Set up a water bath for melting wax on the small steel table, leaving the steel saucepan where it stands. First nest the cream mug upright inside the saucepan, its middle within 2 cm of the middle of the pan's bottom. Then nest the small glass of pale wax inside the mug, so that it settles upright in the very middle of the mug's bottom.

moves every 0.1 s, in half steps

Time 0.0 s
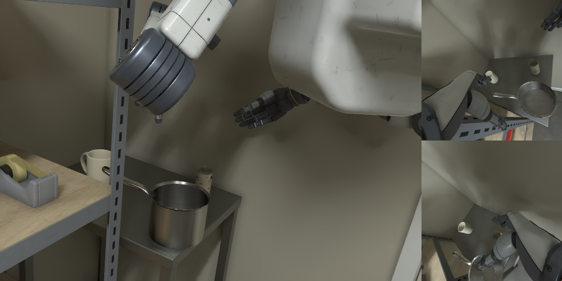C519 R529564498414548480499537593096t515488623i521606624m504606625r487607622l472604602e624538441 L476558456499600500531500405096t515512623i521394624m504394625r487393622l472396602e486521366

hold
Lm500502500
Li498500500m500519499r500511501l500502501
Li496500500m500544485r500542494l502524507
Li495500500m502554462r502563467l506554496
Lm502539457r503549448l507560468
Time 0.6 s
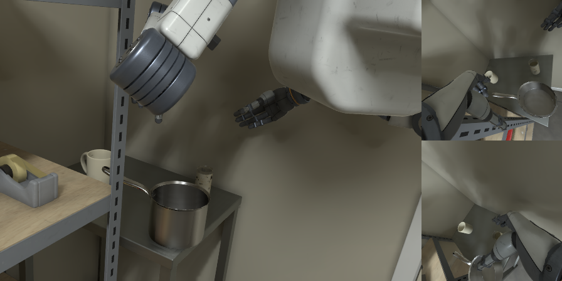C519 R529564498414548480499537593096t515488623i521606624m504606625r487607622l472604602e624538441 L476558456499600500531500405075t515512623i517395624m505448598r489451601l476440605e486521366

Li498500500m502516471r502521458l505536455
Ll501510466
Lm500501494
Lm500500495r500500498l500498495
L499502502r500500498l500499497
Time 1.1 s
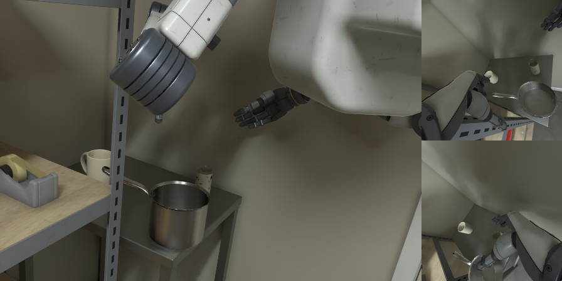C519 R529564498414548480499537593096t515488623i521606624m504606625r487607622l472604602e624538441 L476558456499600500531500405072t515512623i515394624m506456575r490461569l478461561e486521366

L500508507498502503500r500500498l501500498
L499520517497504508500r500500498e504520521
L501532528496506512500e513534532
L504538541495510516500e513540545
L510540553494514521500r500499499e511544558
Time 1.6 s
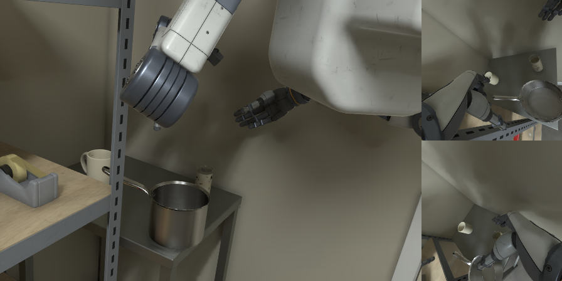C519 R529564498414548480499537593096t515488623i521606624m504606625r487607622l472604602e624538441 L476566463489599497525500403072t515512623i515394624m506456574r490461567l479461560e488528373

L517534561493518525500e513542565
L523526565494520528500
L526516562497520528500
L523508555498518526500
L517502543498514519500
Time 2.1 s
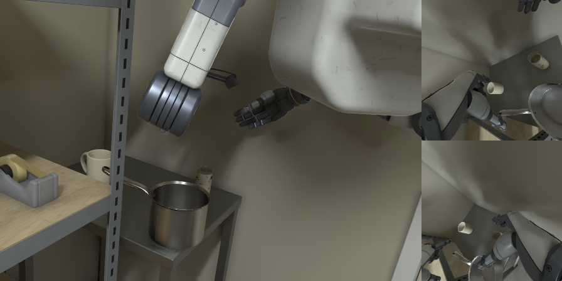C519 R529564498414548480499537593096t515488623i521606624m504606625r487607622l472604602e624538441 L481571479465593496508499400072t515512623i515394624m506456574r490460567l479461560e490537390

L511500526499508512500
hold
hold
hold
L499500502
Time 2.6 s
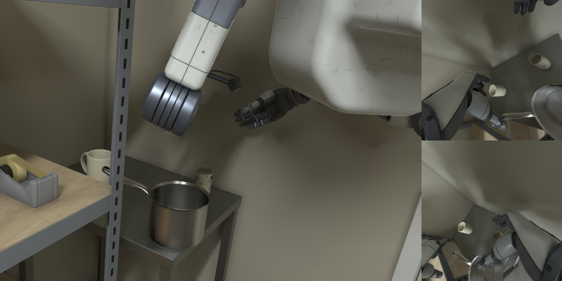C519 R529564498414548480499537593096t515488623i521606624m504606625r487607622l472604602e624538441 L482571481461592496506499400072t515512623i515394624m506456574r490460567l479461560e491538394

L492502507502500501500
L482506514500500503500
L470510523501500506500e502506517
L459514531501498508500e506508525
L447518540502498511500e503506532
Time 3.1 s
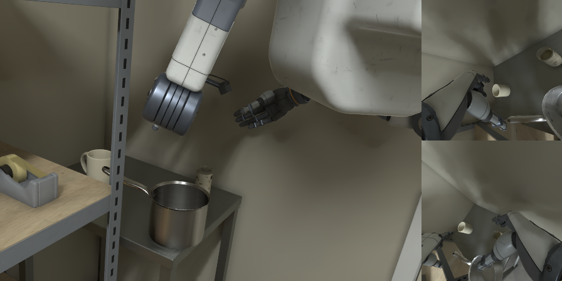C519 R529564498414548480499537593096t515488623i521606624m504606625r487607622l472604602e624538441 L474573487457590497507500400072t515512623i515394624m506456574r490460567l479461560e491539398

L438520546502498511500e501504538
L432522546502498511500e500504543
L428522548502500511500e501504548
L422522549500500513500e500502553
L425524549500500510500e502498557
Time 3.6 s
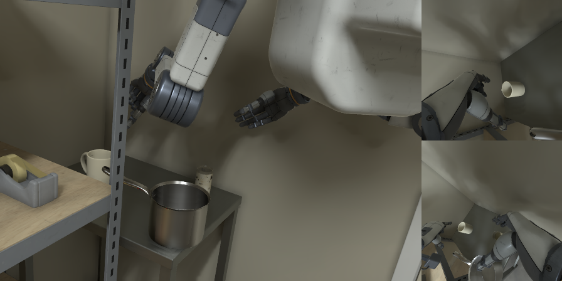C519 R529564498414548480499537593096t515488623i521606624m504606625r487607622l472604602e624538441 L454579500447585496508500400072t515512623i515394624m506456574r490460567l479461560e491540410

L430524545501500508500e500496556
L437524543500500507500e502492557
L445524539500502507500e500490556
L455524539e502488554
L466524535500504503500e502488550
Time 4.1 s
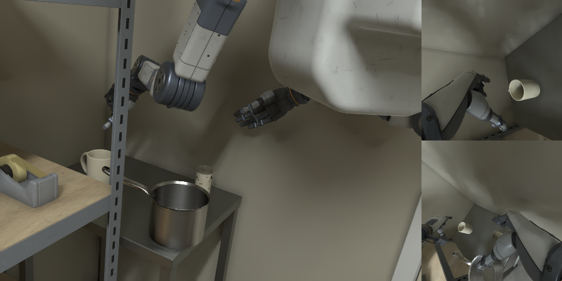C519 R529564498414548480499537593096t515488623i521606624m504606625r487607622l472604602e624538441 L439586511443582496507500400072t515512623i515394624m506456574r490460567l479461560e491537426

L476522532500504503500e502486544
L484518528500504503500e501486538
L489516524500504500500e502488534
L495514519500504500500e501490526
L499510514e501492518
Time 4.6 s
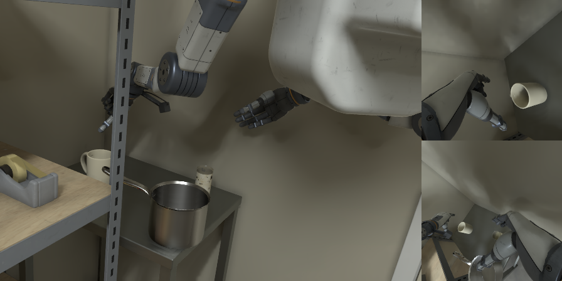C519 R529564498414548480499537593096t515488623i521606624m504606625r487607622l472604602e624538441 L436591518442582498503499400072t515512623i515394624m506456574r490460567l479461560e491534436

L501504508500502500500e502494511
hold
L500502500
hold
hold
hold
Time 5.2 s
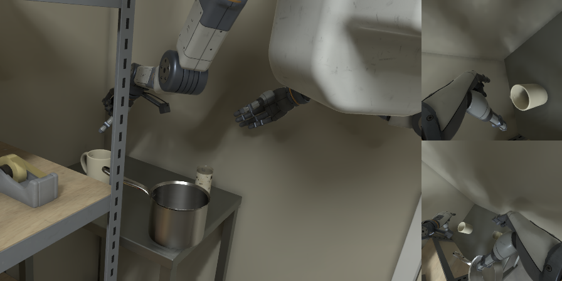C519 R529564498414548480499537593096t515488623i521606624m504606625r487607622l472604602e624538441 L436591518443582498503500400072t515512623i515394624m506456574r490460567l479461560e491533438

R500506500 L500504500
R500520500e500518500 L500518500e500518500
R500536500e500536500 L500536500e500536500
R500546500e500544500 L500548500e500544500
R500548500e498542499 L499548502e500540503
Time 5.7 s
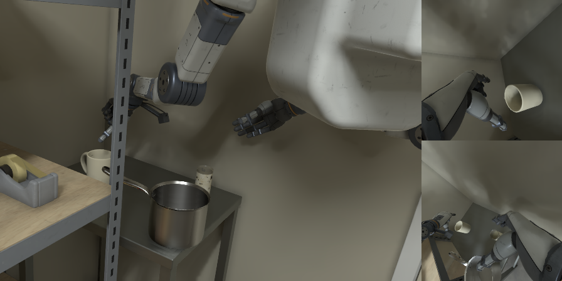C519 R529573498414548480499537593096t515488623i521606624m504606625r487607622l472604602e624544441 L436599518443582498503500400072t515512623i515394624m506456574r490460567l479461560e491539438

R500546500e500542500 L499544502e499542502
R500534500e500542500 L500532500e501544496
R500516500e500528500 L500516500e501532496
hold
hold
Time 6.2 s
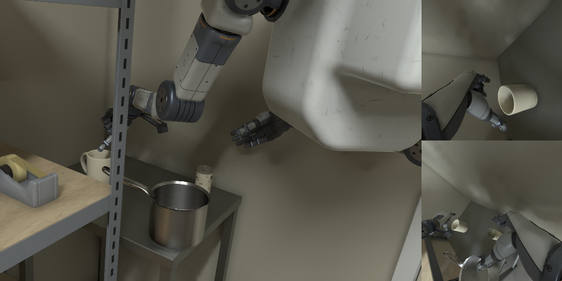C519 R529579498414548480499537593096t515488623i521606624m504606625r487607622l472604602e624553441 L436605519442582498503500400072t515512623i515394624m506456574r490460567l479461560e491548438

hold
hold
L495512496501492498500t500497501i500503501
L489526494501486498500t500495501i500504501
R500500500 L489538494502486501500i500504501
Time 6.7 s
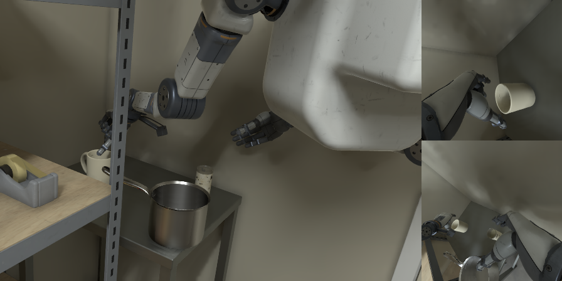C519 R529579498414548480499537593096t515488623i521606624m504606625r487607622l472604602e624553441 L434609518443582495509500400066t515508624i515398625m506456574r490460567l479461560e492546440

L491546496502488501500i500503501
L497540498t500498500
L500528500
L500514500
hold
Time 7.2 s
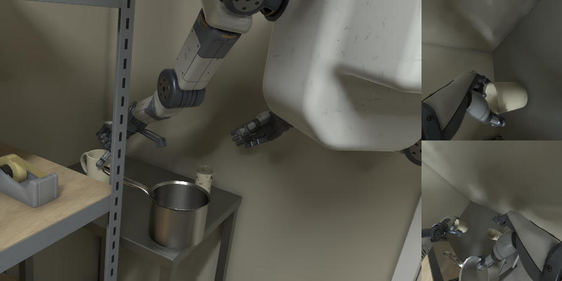C519 R529579498414548480499537593096t515488623i521606624m504606625r487607622l472604602e624553441 L434617517443582493513501401062t515506624i515400626m506456574r490460567l479461560e491542446

L500500500
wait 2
Lt500494500i500503500
hold
Lt500494500i500503499
Lt500494500i500503499
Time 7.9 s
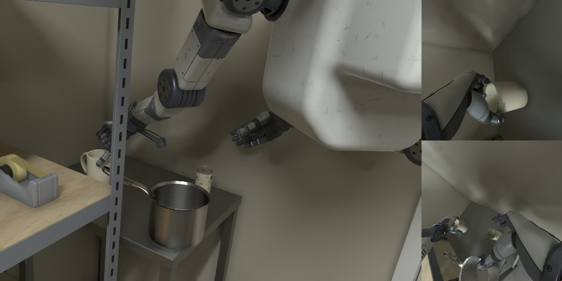C519 R529579498414548480499537593096t515488623i521606624m504606625r487607622l472604602e624553441 L434617517443582493513501401053t516499624i515404625m506456574r490460567l479461560e491542446

Lt499494500i499504500
Lt499494500i499501500
Lt500495500i500508501r500500499
Lt501484500i501520501m500500497r500500497l500499498
Lt501473498i502531499l501500497
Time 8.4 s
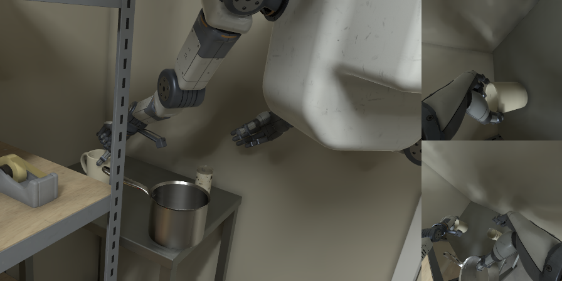C519 R529579498414548480499537593096t515488623i521606624m504606625r487607622l472604602e624553441 L434617517443582493513501401049t515495624i515407625m506456573r490460565l479461558e491542446

Lt501469497i502532498m500500497r500500497l501500497
L500496500i502532498m500500497r500500497l501500497
L505480496500502500500t501469496m500500497r500500497
L513458492500504500500m500500497r500500497l500500498
L528442486500508500500m500500497r500500497l500500498
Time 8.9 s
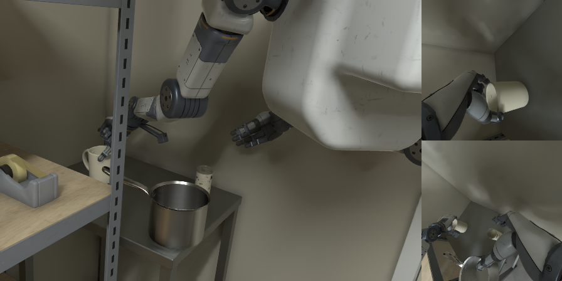C519 R529579498414548480499537593096t515488623i521606624m504606625r487607622l472604602e624553441 L436611516443582494511500401048t516495624i515408626m506456568r490460560l479461554e493546441

L539434479500512500500e509536429
L549434472500514500500m500500497r500499497l500499498e489528416
L562436464500518500500e478520410
L575440457500522500500m500500497e485516411
L579446452500524500500m500499498r500499499l500499499
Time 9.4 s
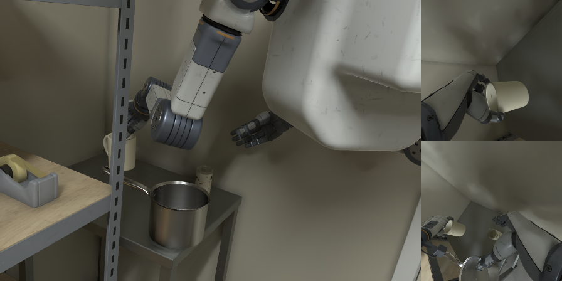C519 R529579498414548480499537593096t515488623i521606624m504606625r487607622l472604602e624553441 L452595507443582503494500400048t516495624i515408626m506456564r490459557l479460552e492554418

L576452453500524500500
L576456450500524500500
L577462445500524500500r499499499l500499499
L578468444500524500500
L576472440502526501500
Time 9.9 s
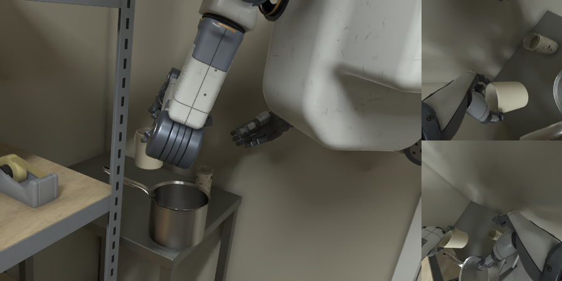C519 R529579498414548480499537593096t515488623i521606624m504606625r487607622l472604602e624553441 L474585493446582516471500404048t516495624i515408626m506455563r490458556l478458551e493554399

L574476433502526501500
L569482429500526500500
L565488424500526500500
L558494424500524500500
L550500425499522502500
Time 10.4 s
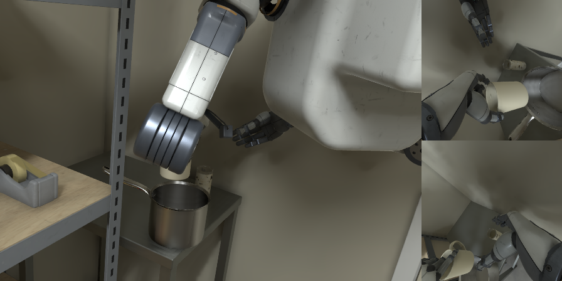C519 R529579498414548480499537593096t515488623i521606624m504606625r487607622l472604602e624553441 L492582473451582529449500414048t516495624i515408626m506455563r490458556l478458551e492546376

L539506432500520500500
L530508440500516500500
L521508453500512500500
L514506468500508500500
L509504482500506500500
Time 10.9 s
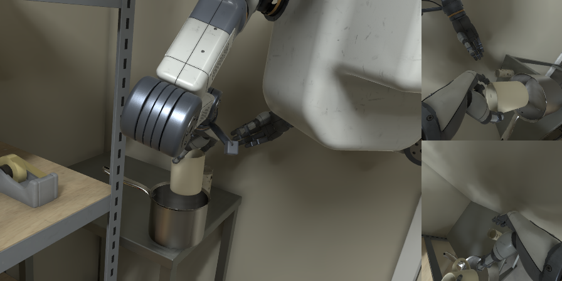C519 R529579498414548480499537593096t515488623i521606624m504606625r487607622l472604602e624553441 L499584460455582535438500421048t516495624i515408626m506455563r490458556l478458551e490534362

hold
Lt499469496r500499500
hold
hold
L498512499505498504500
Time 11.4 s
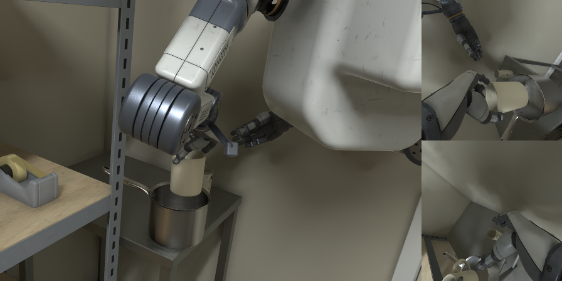C519 R529579498414548480499537593096t515488623i521606624m504606625r487607622l472604602e624553441 L499584460455582536438500422048t515495624i515408626m506455563r490457556l478458551e490533361

L495530496510498507500
L498552496507500508500
L501570498
L502578501
L500580500
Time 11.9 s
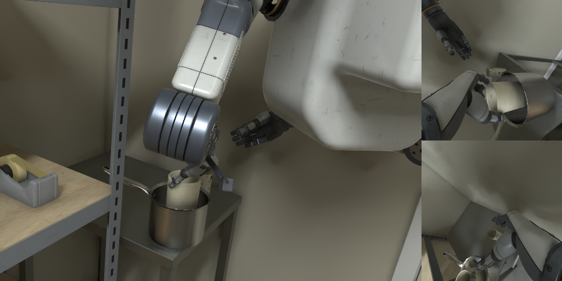C519 R529579498414548480499537593096t515488623i521606624m504606625r487607622l472604602e624553441 L498602460451579538438500422048t515495624i516408626m506455563r490457556l478458551e497536362

L501574498
L500560500
L502542501
L500528500
L501514498
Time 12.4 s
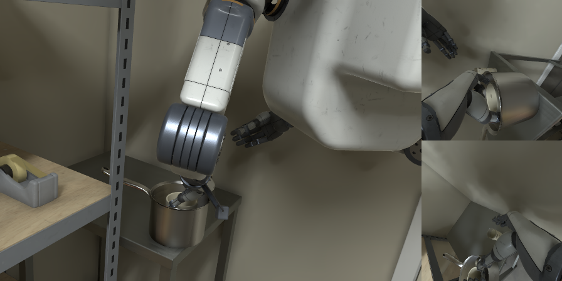C519 R529579498414548480499537593096t515488623i521606624m504606625r487607622l472604602e624553441 L498615460452579539438500422048t515495624i515408626m506455563r490457556l478458551e500541366

L500504500
Lt502469496
hold
L500502500t503472497i502528498
Lt501487500i501513501
Lt500501500i500499500
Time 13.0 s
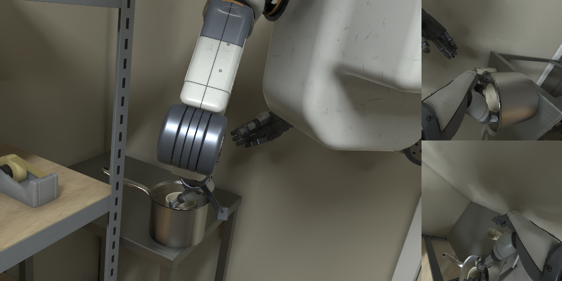C519 R529579498414548480499537593096t515488623i521606624m504606625r487607622l472604602e624553441 L498615460452578539438500422049t514495624i515407625m506455563r490457556l478458551e500542367

L501500498t499502500i500497500
Lt499504500i500496500
L500500500i500496500
Lt500503500i500499500
Lt501502500i500503500
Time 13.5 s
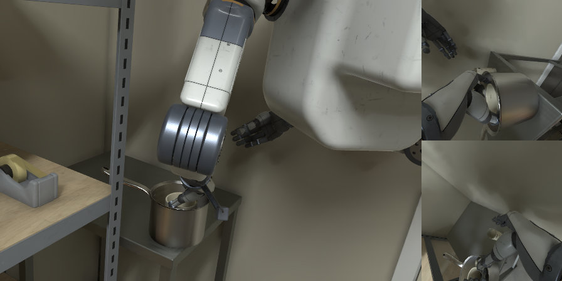C519 R529579498414548480499537593096t515488623i521606624m504606625r487607622l472604602e624553441 L498615460452579538438500422056t513499624i515403625m506455563r490457556l478458551e500542367

hold
Lt501502499
hold
Lt501502499
hold
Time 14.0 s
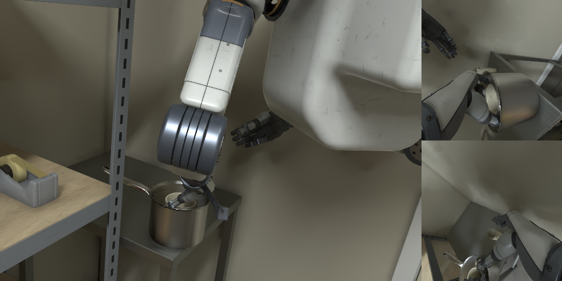C519 R529579498414548480499537593096t515488623i521606624m504606625r487607622l472604602e624553441 L498615460452579538438500422054t513500624i515405625m506455563r490457556l478458551e500542367

Lt502502500
Lt502503500
hold
hold
R502500497 L501496498
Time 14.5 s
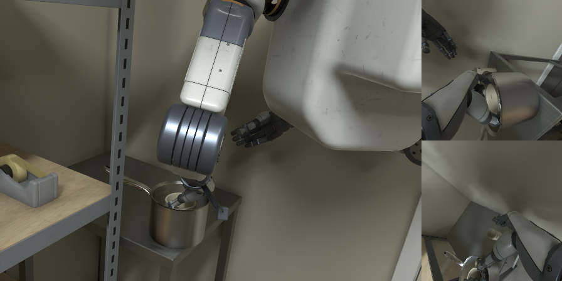C519 R529579498414548480499537593096t515488623i521606624m504606625r487607622l472604602e624553441 L498615460452579538438500422056t514501624i515405625m506455563r490457556l478458551e500542367

R509502492 L500490497
R519502485 L498474499t501501500
R527504481 L499458502
R534506475 L505446514501502498500t500502500m500501503r500501502l500501502
R539506469 L511442531500504500500t500501500m500501507r500501504l500501503e488502506
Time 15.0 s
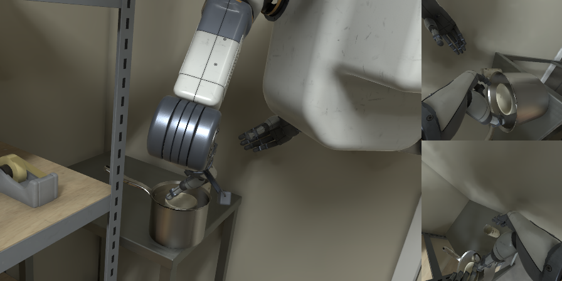C519 R536580493414548481499537593096t515488623i521606624m504606625r487607622l472604602e629550437 L499605461452579539437500422057t515503624i515405625m506456565r490458557l478459552e498539364

R543506467 L519454557502506501500t500500501i500499500m500502507r500503505l501502506
R541506469 L528480579502508501500m500500506r500501506l501501504
R539506472 L533496593500510500500t500499500m500500505r500500504
R534506475 L531500594500510500500t500499500r500499503l500500502
R526506479 L529500590502510501500r500500502
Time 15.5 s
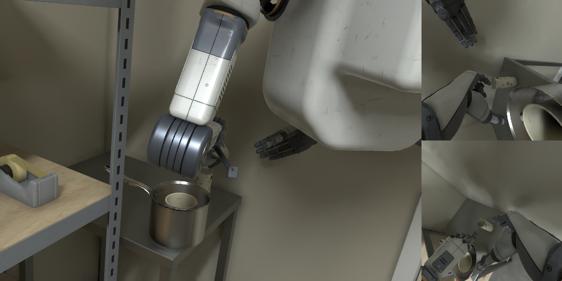C519 R546581485414548481500537593096t515488623i521606624m504606625r487607622l472604602e640543429 L507601484454578543431500427057t515502624i515404625m506457574r490459564l478460557e496549381

R518504486 L530500583502510501500r500500502l500500502
R510502493 L526500572500510500500
L521500561501508498500r500500501
L516500545l501501501
L513500532500504500500
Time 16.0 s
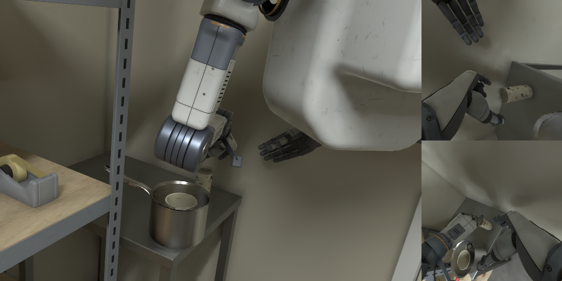C519 R548582483414548480499537593096t515488623i521606624m504606625r487607622l472604602e643541428 L513601500457578546427500432057t515502624i515404625m506457574r490459566l479461559e497555399

L507500520
hold
L500500500
hold
Lt500498500i500503500
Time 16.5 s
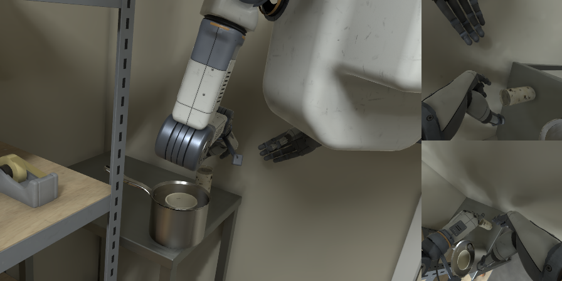C519 R548582483414548480499537593096t515488623i521606624m504606625r487607622l472604602e642541428 L513601502458578546426500432056t515502624i515405625m506457574r490459566l479461560e497555402

L495510504t500496500i500505500
L488526509t500496500i500505500
L489536512t500498500i500501500
L492540507503500500500t500492500i500509500m500500499r500500499l500500499
R501500498 L496534505t500499500i500502500m500499500r500501500l500499500
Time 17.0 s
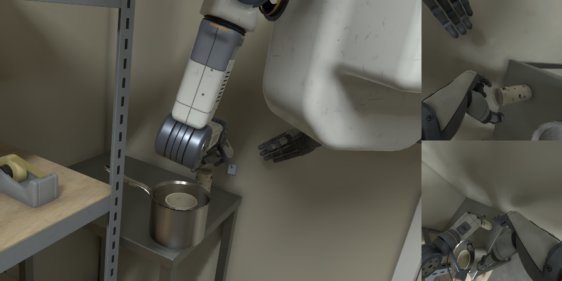C519 R548582483414548480499537593096t515488623i521606624m504606625r487607622l472604602e642541428 L511609504458577547426501432044t515494625i515414625m506457574r490460566l479461559e497555404

L499526502500500500500t500499500i500499500m500500501l500500501
L500514500t500502500m500500501l500500501
hold
L500502500r500499500
hold
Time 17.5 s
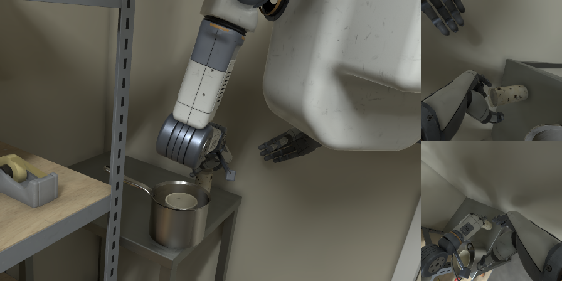C519 R548582483414548480499537593096t515488623i521606624m504606625r487607622l472604602e643541428 L511612504458578547426500432047t515496625i515411625m506457574r490460566l479461560e497556405

Lt500499500i500502500
Lt500496500i500505500
hold
Lt500497500i500505500
Lt500497500i500505500
Lt500497500i500505500
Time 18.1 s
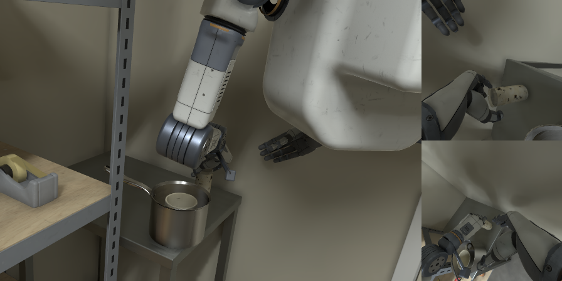C519 R548582483414548480499537593096t515488623i521606624m504606625r487607622l472604602e643541428 L511612504458578547426500432040t515492625i515418625m506457574r490459566l479461560e497556405

Lt500497500i500505500
Lt500497500i500505500
Lt500497500i500505500
Lt500496500i500505500
Lt500496500i500505500
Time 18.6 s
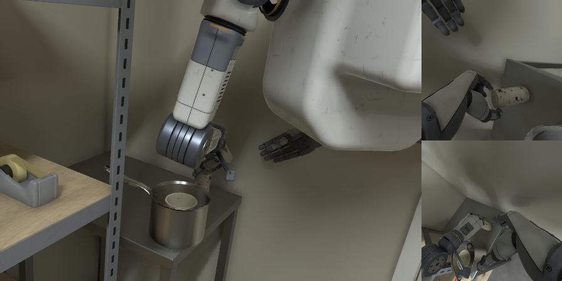C519 R548582483414548480499537593096t515488623i521606624m504606625r487607622l472604602e643541428 L511612504458578547426500432031t515487625i515424626m506457574r490459566l479461560e497556405

Lt500496500i500506500
Lt500499500i500503500
Lt500490499i501510498m500500498r500500498l500500498
Lt501482497i502518496m500500497r500500497
Lt502478495i503521494m500500497r500500497l501500497
Lm500500497r500500497
L500482500t502477496i503523494m500500497r500500497l501499497
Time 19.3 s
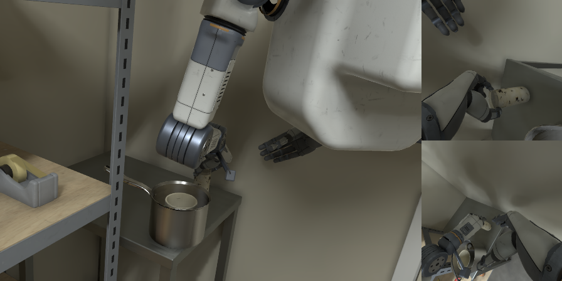C519 R548582483414548480499537593096t515488623i521606624m504606625r487607622l472604602e643541428 L511612504458578547426500432027t515485624i516428625m506457571r490460563l479461557e497556405

L500458500t501476496m500500497r500500497
L500430500m500500497r500500497l500500498
L499412494m500500497r500499497l500500498
L495402484e483494482
L490400470t501477495m500500497r500499498l500499498e478490476
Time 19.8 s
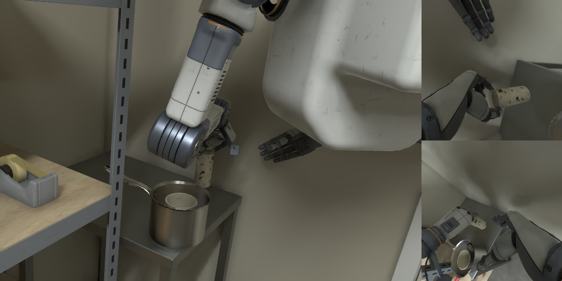C519 R548582483414548480499537593096t515488623i521606624m504606625r487607622l472604602e643541428 L510593503458578547426501432027t516484625i516427626m506457566r490459558l479460553e493554401

L486416446500502500500e469484459
L479432426500504500500e460474437
L473458409m500499499r499499499l500499499
L469480401500504500500
L469498399
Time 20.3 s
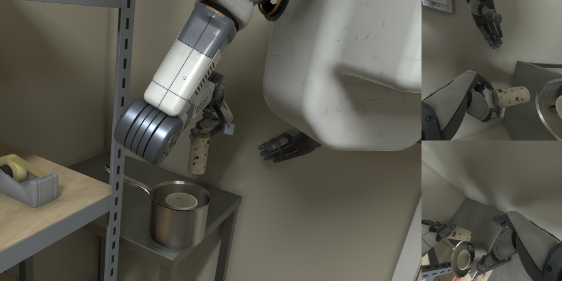C519 R548582483414548480499537593096t515488623i521606624m504606625r487607622l472604602e643541428 L505578482459578548424501435028t516484624i516427626m506456563r490458557l478458552e482545383

L471506403500504500500
L475508413
L480508430499502502500
L484506445499502502500
L489504459
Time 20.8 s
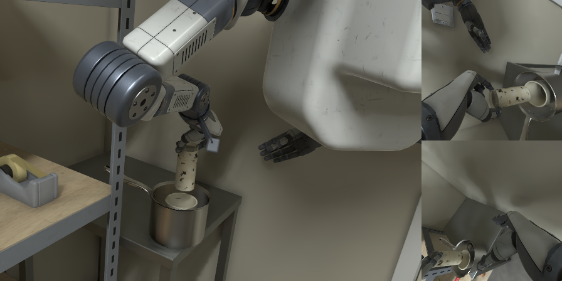C519 R548582483414548480499537593096t515488623i521606624m504606625r487607622l472604602e643541428 L499579461461578549422500437028t516484624i516427626m506456563r490458556l478458551e476525363

L493502477
hold
L498500499
hold
hold
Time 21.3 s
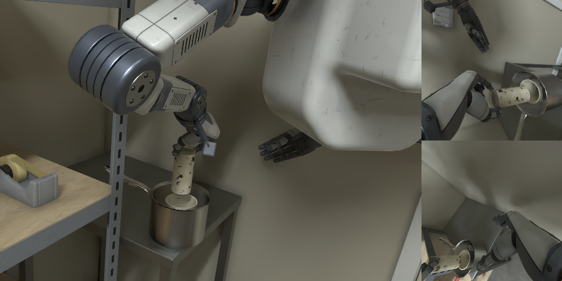C519 R548582483414548480499537593096t515488623i521606624m504606625r487607622l472604602e643541428 L498580458461578549422500437028t516484624i516427626m506456563r490458556l478458551e476521360

L503512502502500501500
L508528509503500502500
L508548509
L505564504
L503574500501500498500
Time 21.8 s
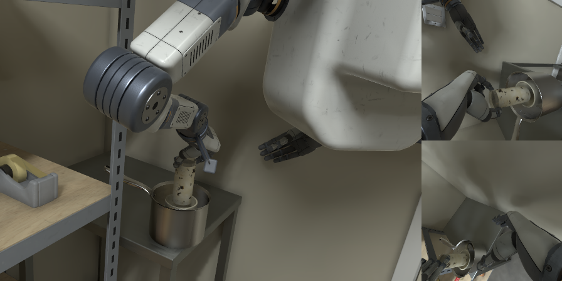C519 R548582483414548480499537593096t515488623i521606624m504606625r487607622l472604602e643541428 L499590459460577550422500437028t516484624i516427626m506456563r490458556l478458551e480528362

L500572500
L500564500
L500552500
L501538498
L501526498
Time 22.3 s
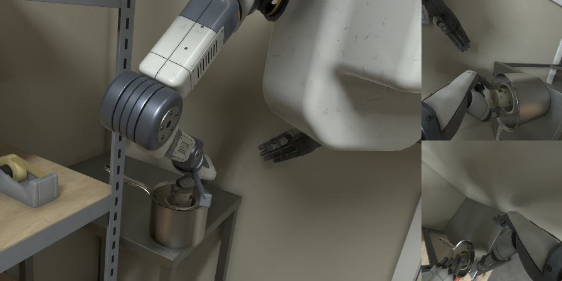C519 R548582483414548480499537593096t515488623i521606624m504606625r487607622l472604602e643541428 L499606459460577551422501437028t516484624i516427626m506456563r490458556l478458551e484534365

L500512500
L500504500
hold
hold
hold
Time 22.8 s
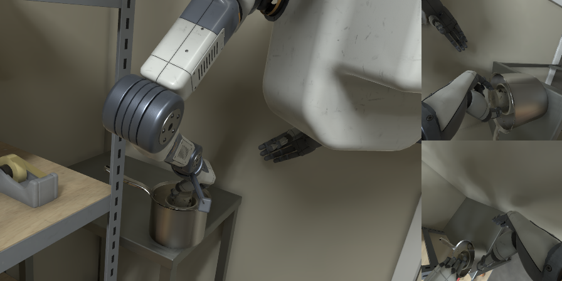C519 R548582483414548480499537593096t515488623i521606624m504606625r487607622l472604602e643541428 L499608459460577551422501437028t516484624i516427626m506456563r490458556l478458551e484535366

L500502500
L498504499502502501500
L500504500
L500504500
L500504500
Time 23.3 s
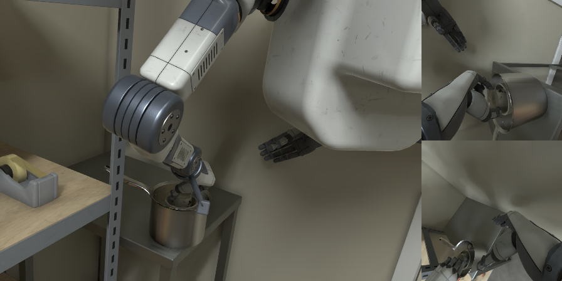C519 R548582483414548480499537593096t515488623i521606624m504606625r487607622l472604602e643541428 L499609459460576551422501438028t516484624i516427626m506456563r490458556l478458551e484535366

L500504500t502477495m500499499r500499499
L500498500
hold
hold
L500500500
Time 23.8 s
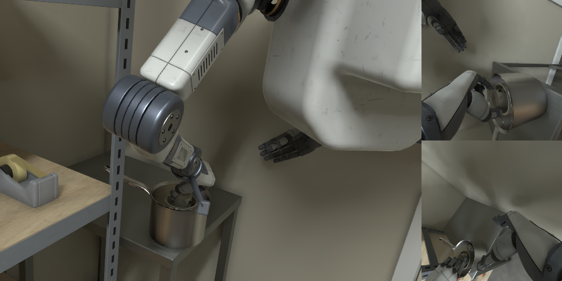C519 R548582483414548480499537593096t515488623i521606624m504606625r487607622l472604602e643541428 L499609459460576551422501438028t516484624i516427626m506455562r490457556l478458551e484535366

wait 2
Lt501484497i501517496
Lt500495499i500505499
Lt500501500i500499500
Lt500503500i501496500
Lt500505500i501494500m500500501r500500501
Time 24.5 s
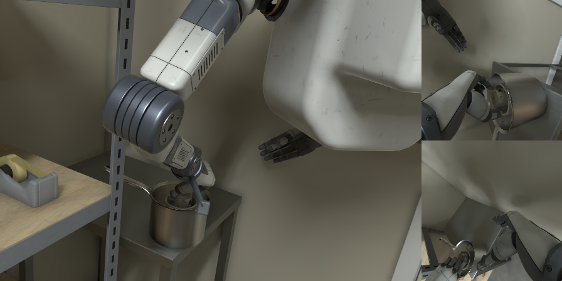C519 R548582483414548480499537593096t515488623i521606624m504606625r487607622l472604602e643541428 L499609459460576551422501438032t516486624i516425626m506455562r490457556l478458551e484535366

Lt499507500i500491500m500501505r500501502l500500503
Lt499503500m500502507r500502506l501502505
Lt499500500i499497500m500502508r500501504l500501503
Lm500500506r500503504l501502504
Lm500500504r500502503
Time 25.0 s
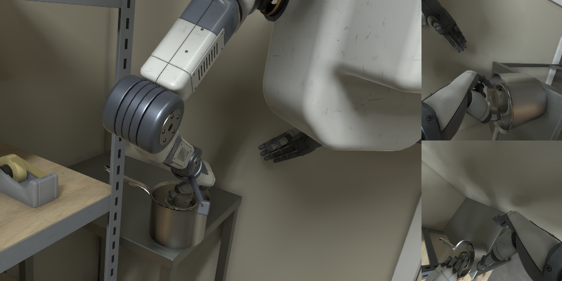C519 R548582483414548480499537593096t515488623i521606624m504606625r487607622l472604602e643541428 L499609459460576551422501438039t515490624i515416626m506457572r490459561l478460556e484535366

L500498500r500501503l501501503
Lm500500501
Lm500500501r500500502
Lr500499502l500500501
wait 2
L498494499
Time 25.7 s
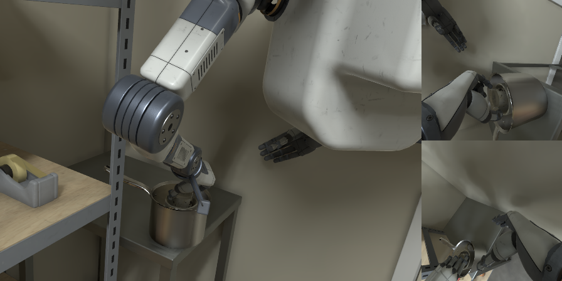C519 R548582483414548480499537593096t515488623i521606624m504606625r487607622l472604602e643541428 L499608459460576551422501438038t515490624i515417626m506457574r490460566l479461560e484535366

L497484498
L497466498
L500448497
L499432492
L498424483
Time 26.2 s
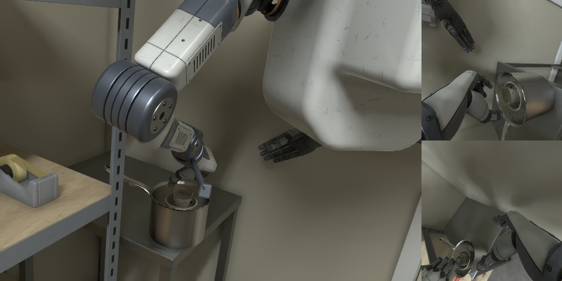C519 R548582483414548480499537593096t515488623i521606624m504606625r487607622l472604602e643541428 L498597458460576551422501438038t515490624i515417626m506457574r490460566l479461560e481529363

L498430476
L499442472
L498458476
L499470482
L499486492
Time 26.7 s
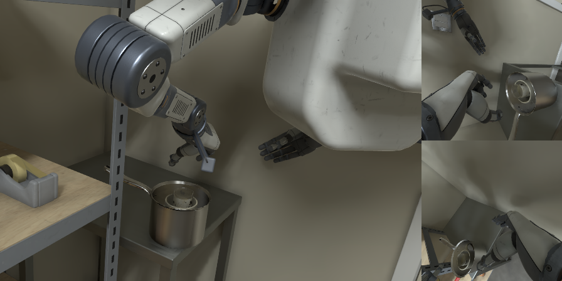C519 R548582483414548480499537593096t515488623i521606624m504606625r487607622l472604602e643541428 L498583452461576552421501438038t515490624i515417626m506457574r490460566l479461560e479517356

hold
hold
hold
hold
hold
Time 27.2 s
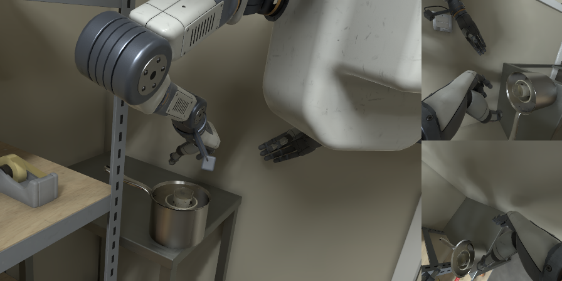C519 R548582483414548480499537593096t515488623i521606624m504606625r487607622l472604602e643541428 L498582452460576552421501438038t515490624i515417626m506457574r490460566l479461560e479517355

hold
hold
hold
hold
hold
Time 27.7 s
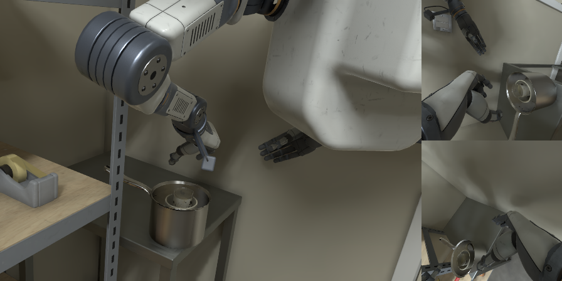C519 R548582483414548480499537593096t515488623i521606624m504606625r487607622l472604602e643541428 L498582452460576552421501438038t515490624i515417626m506457574r490460566l479461560e479517355

done
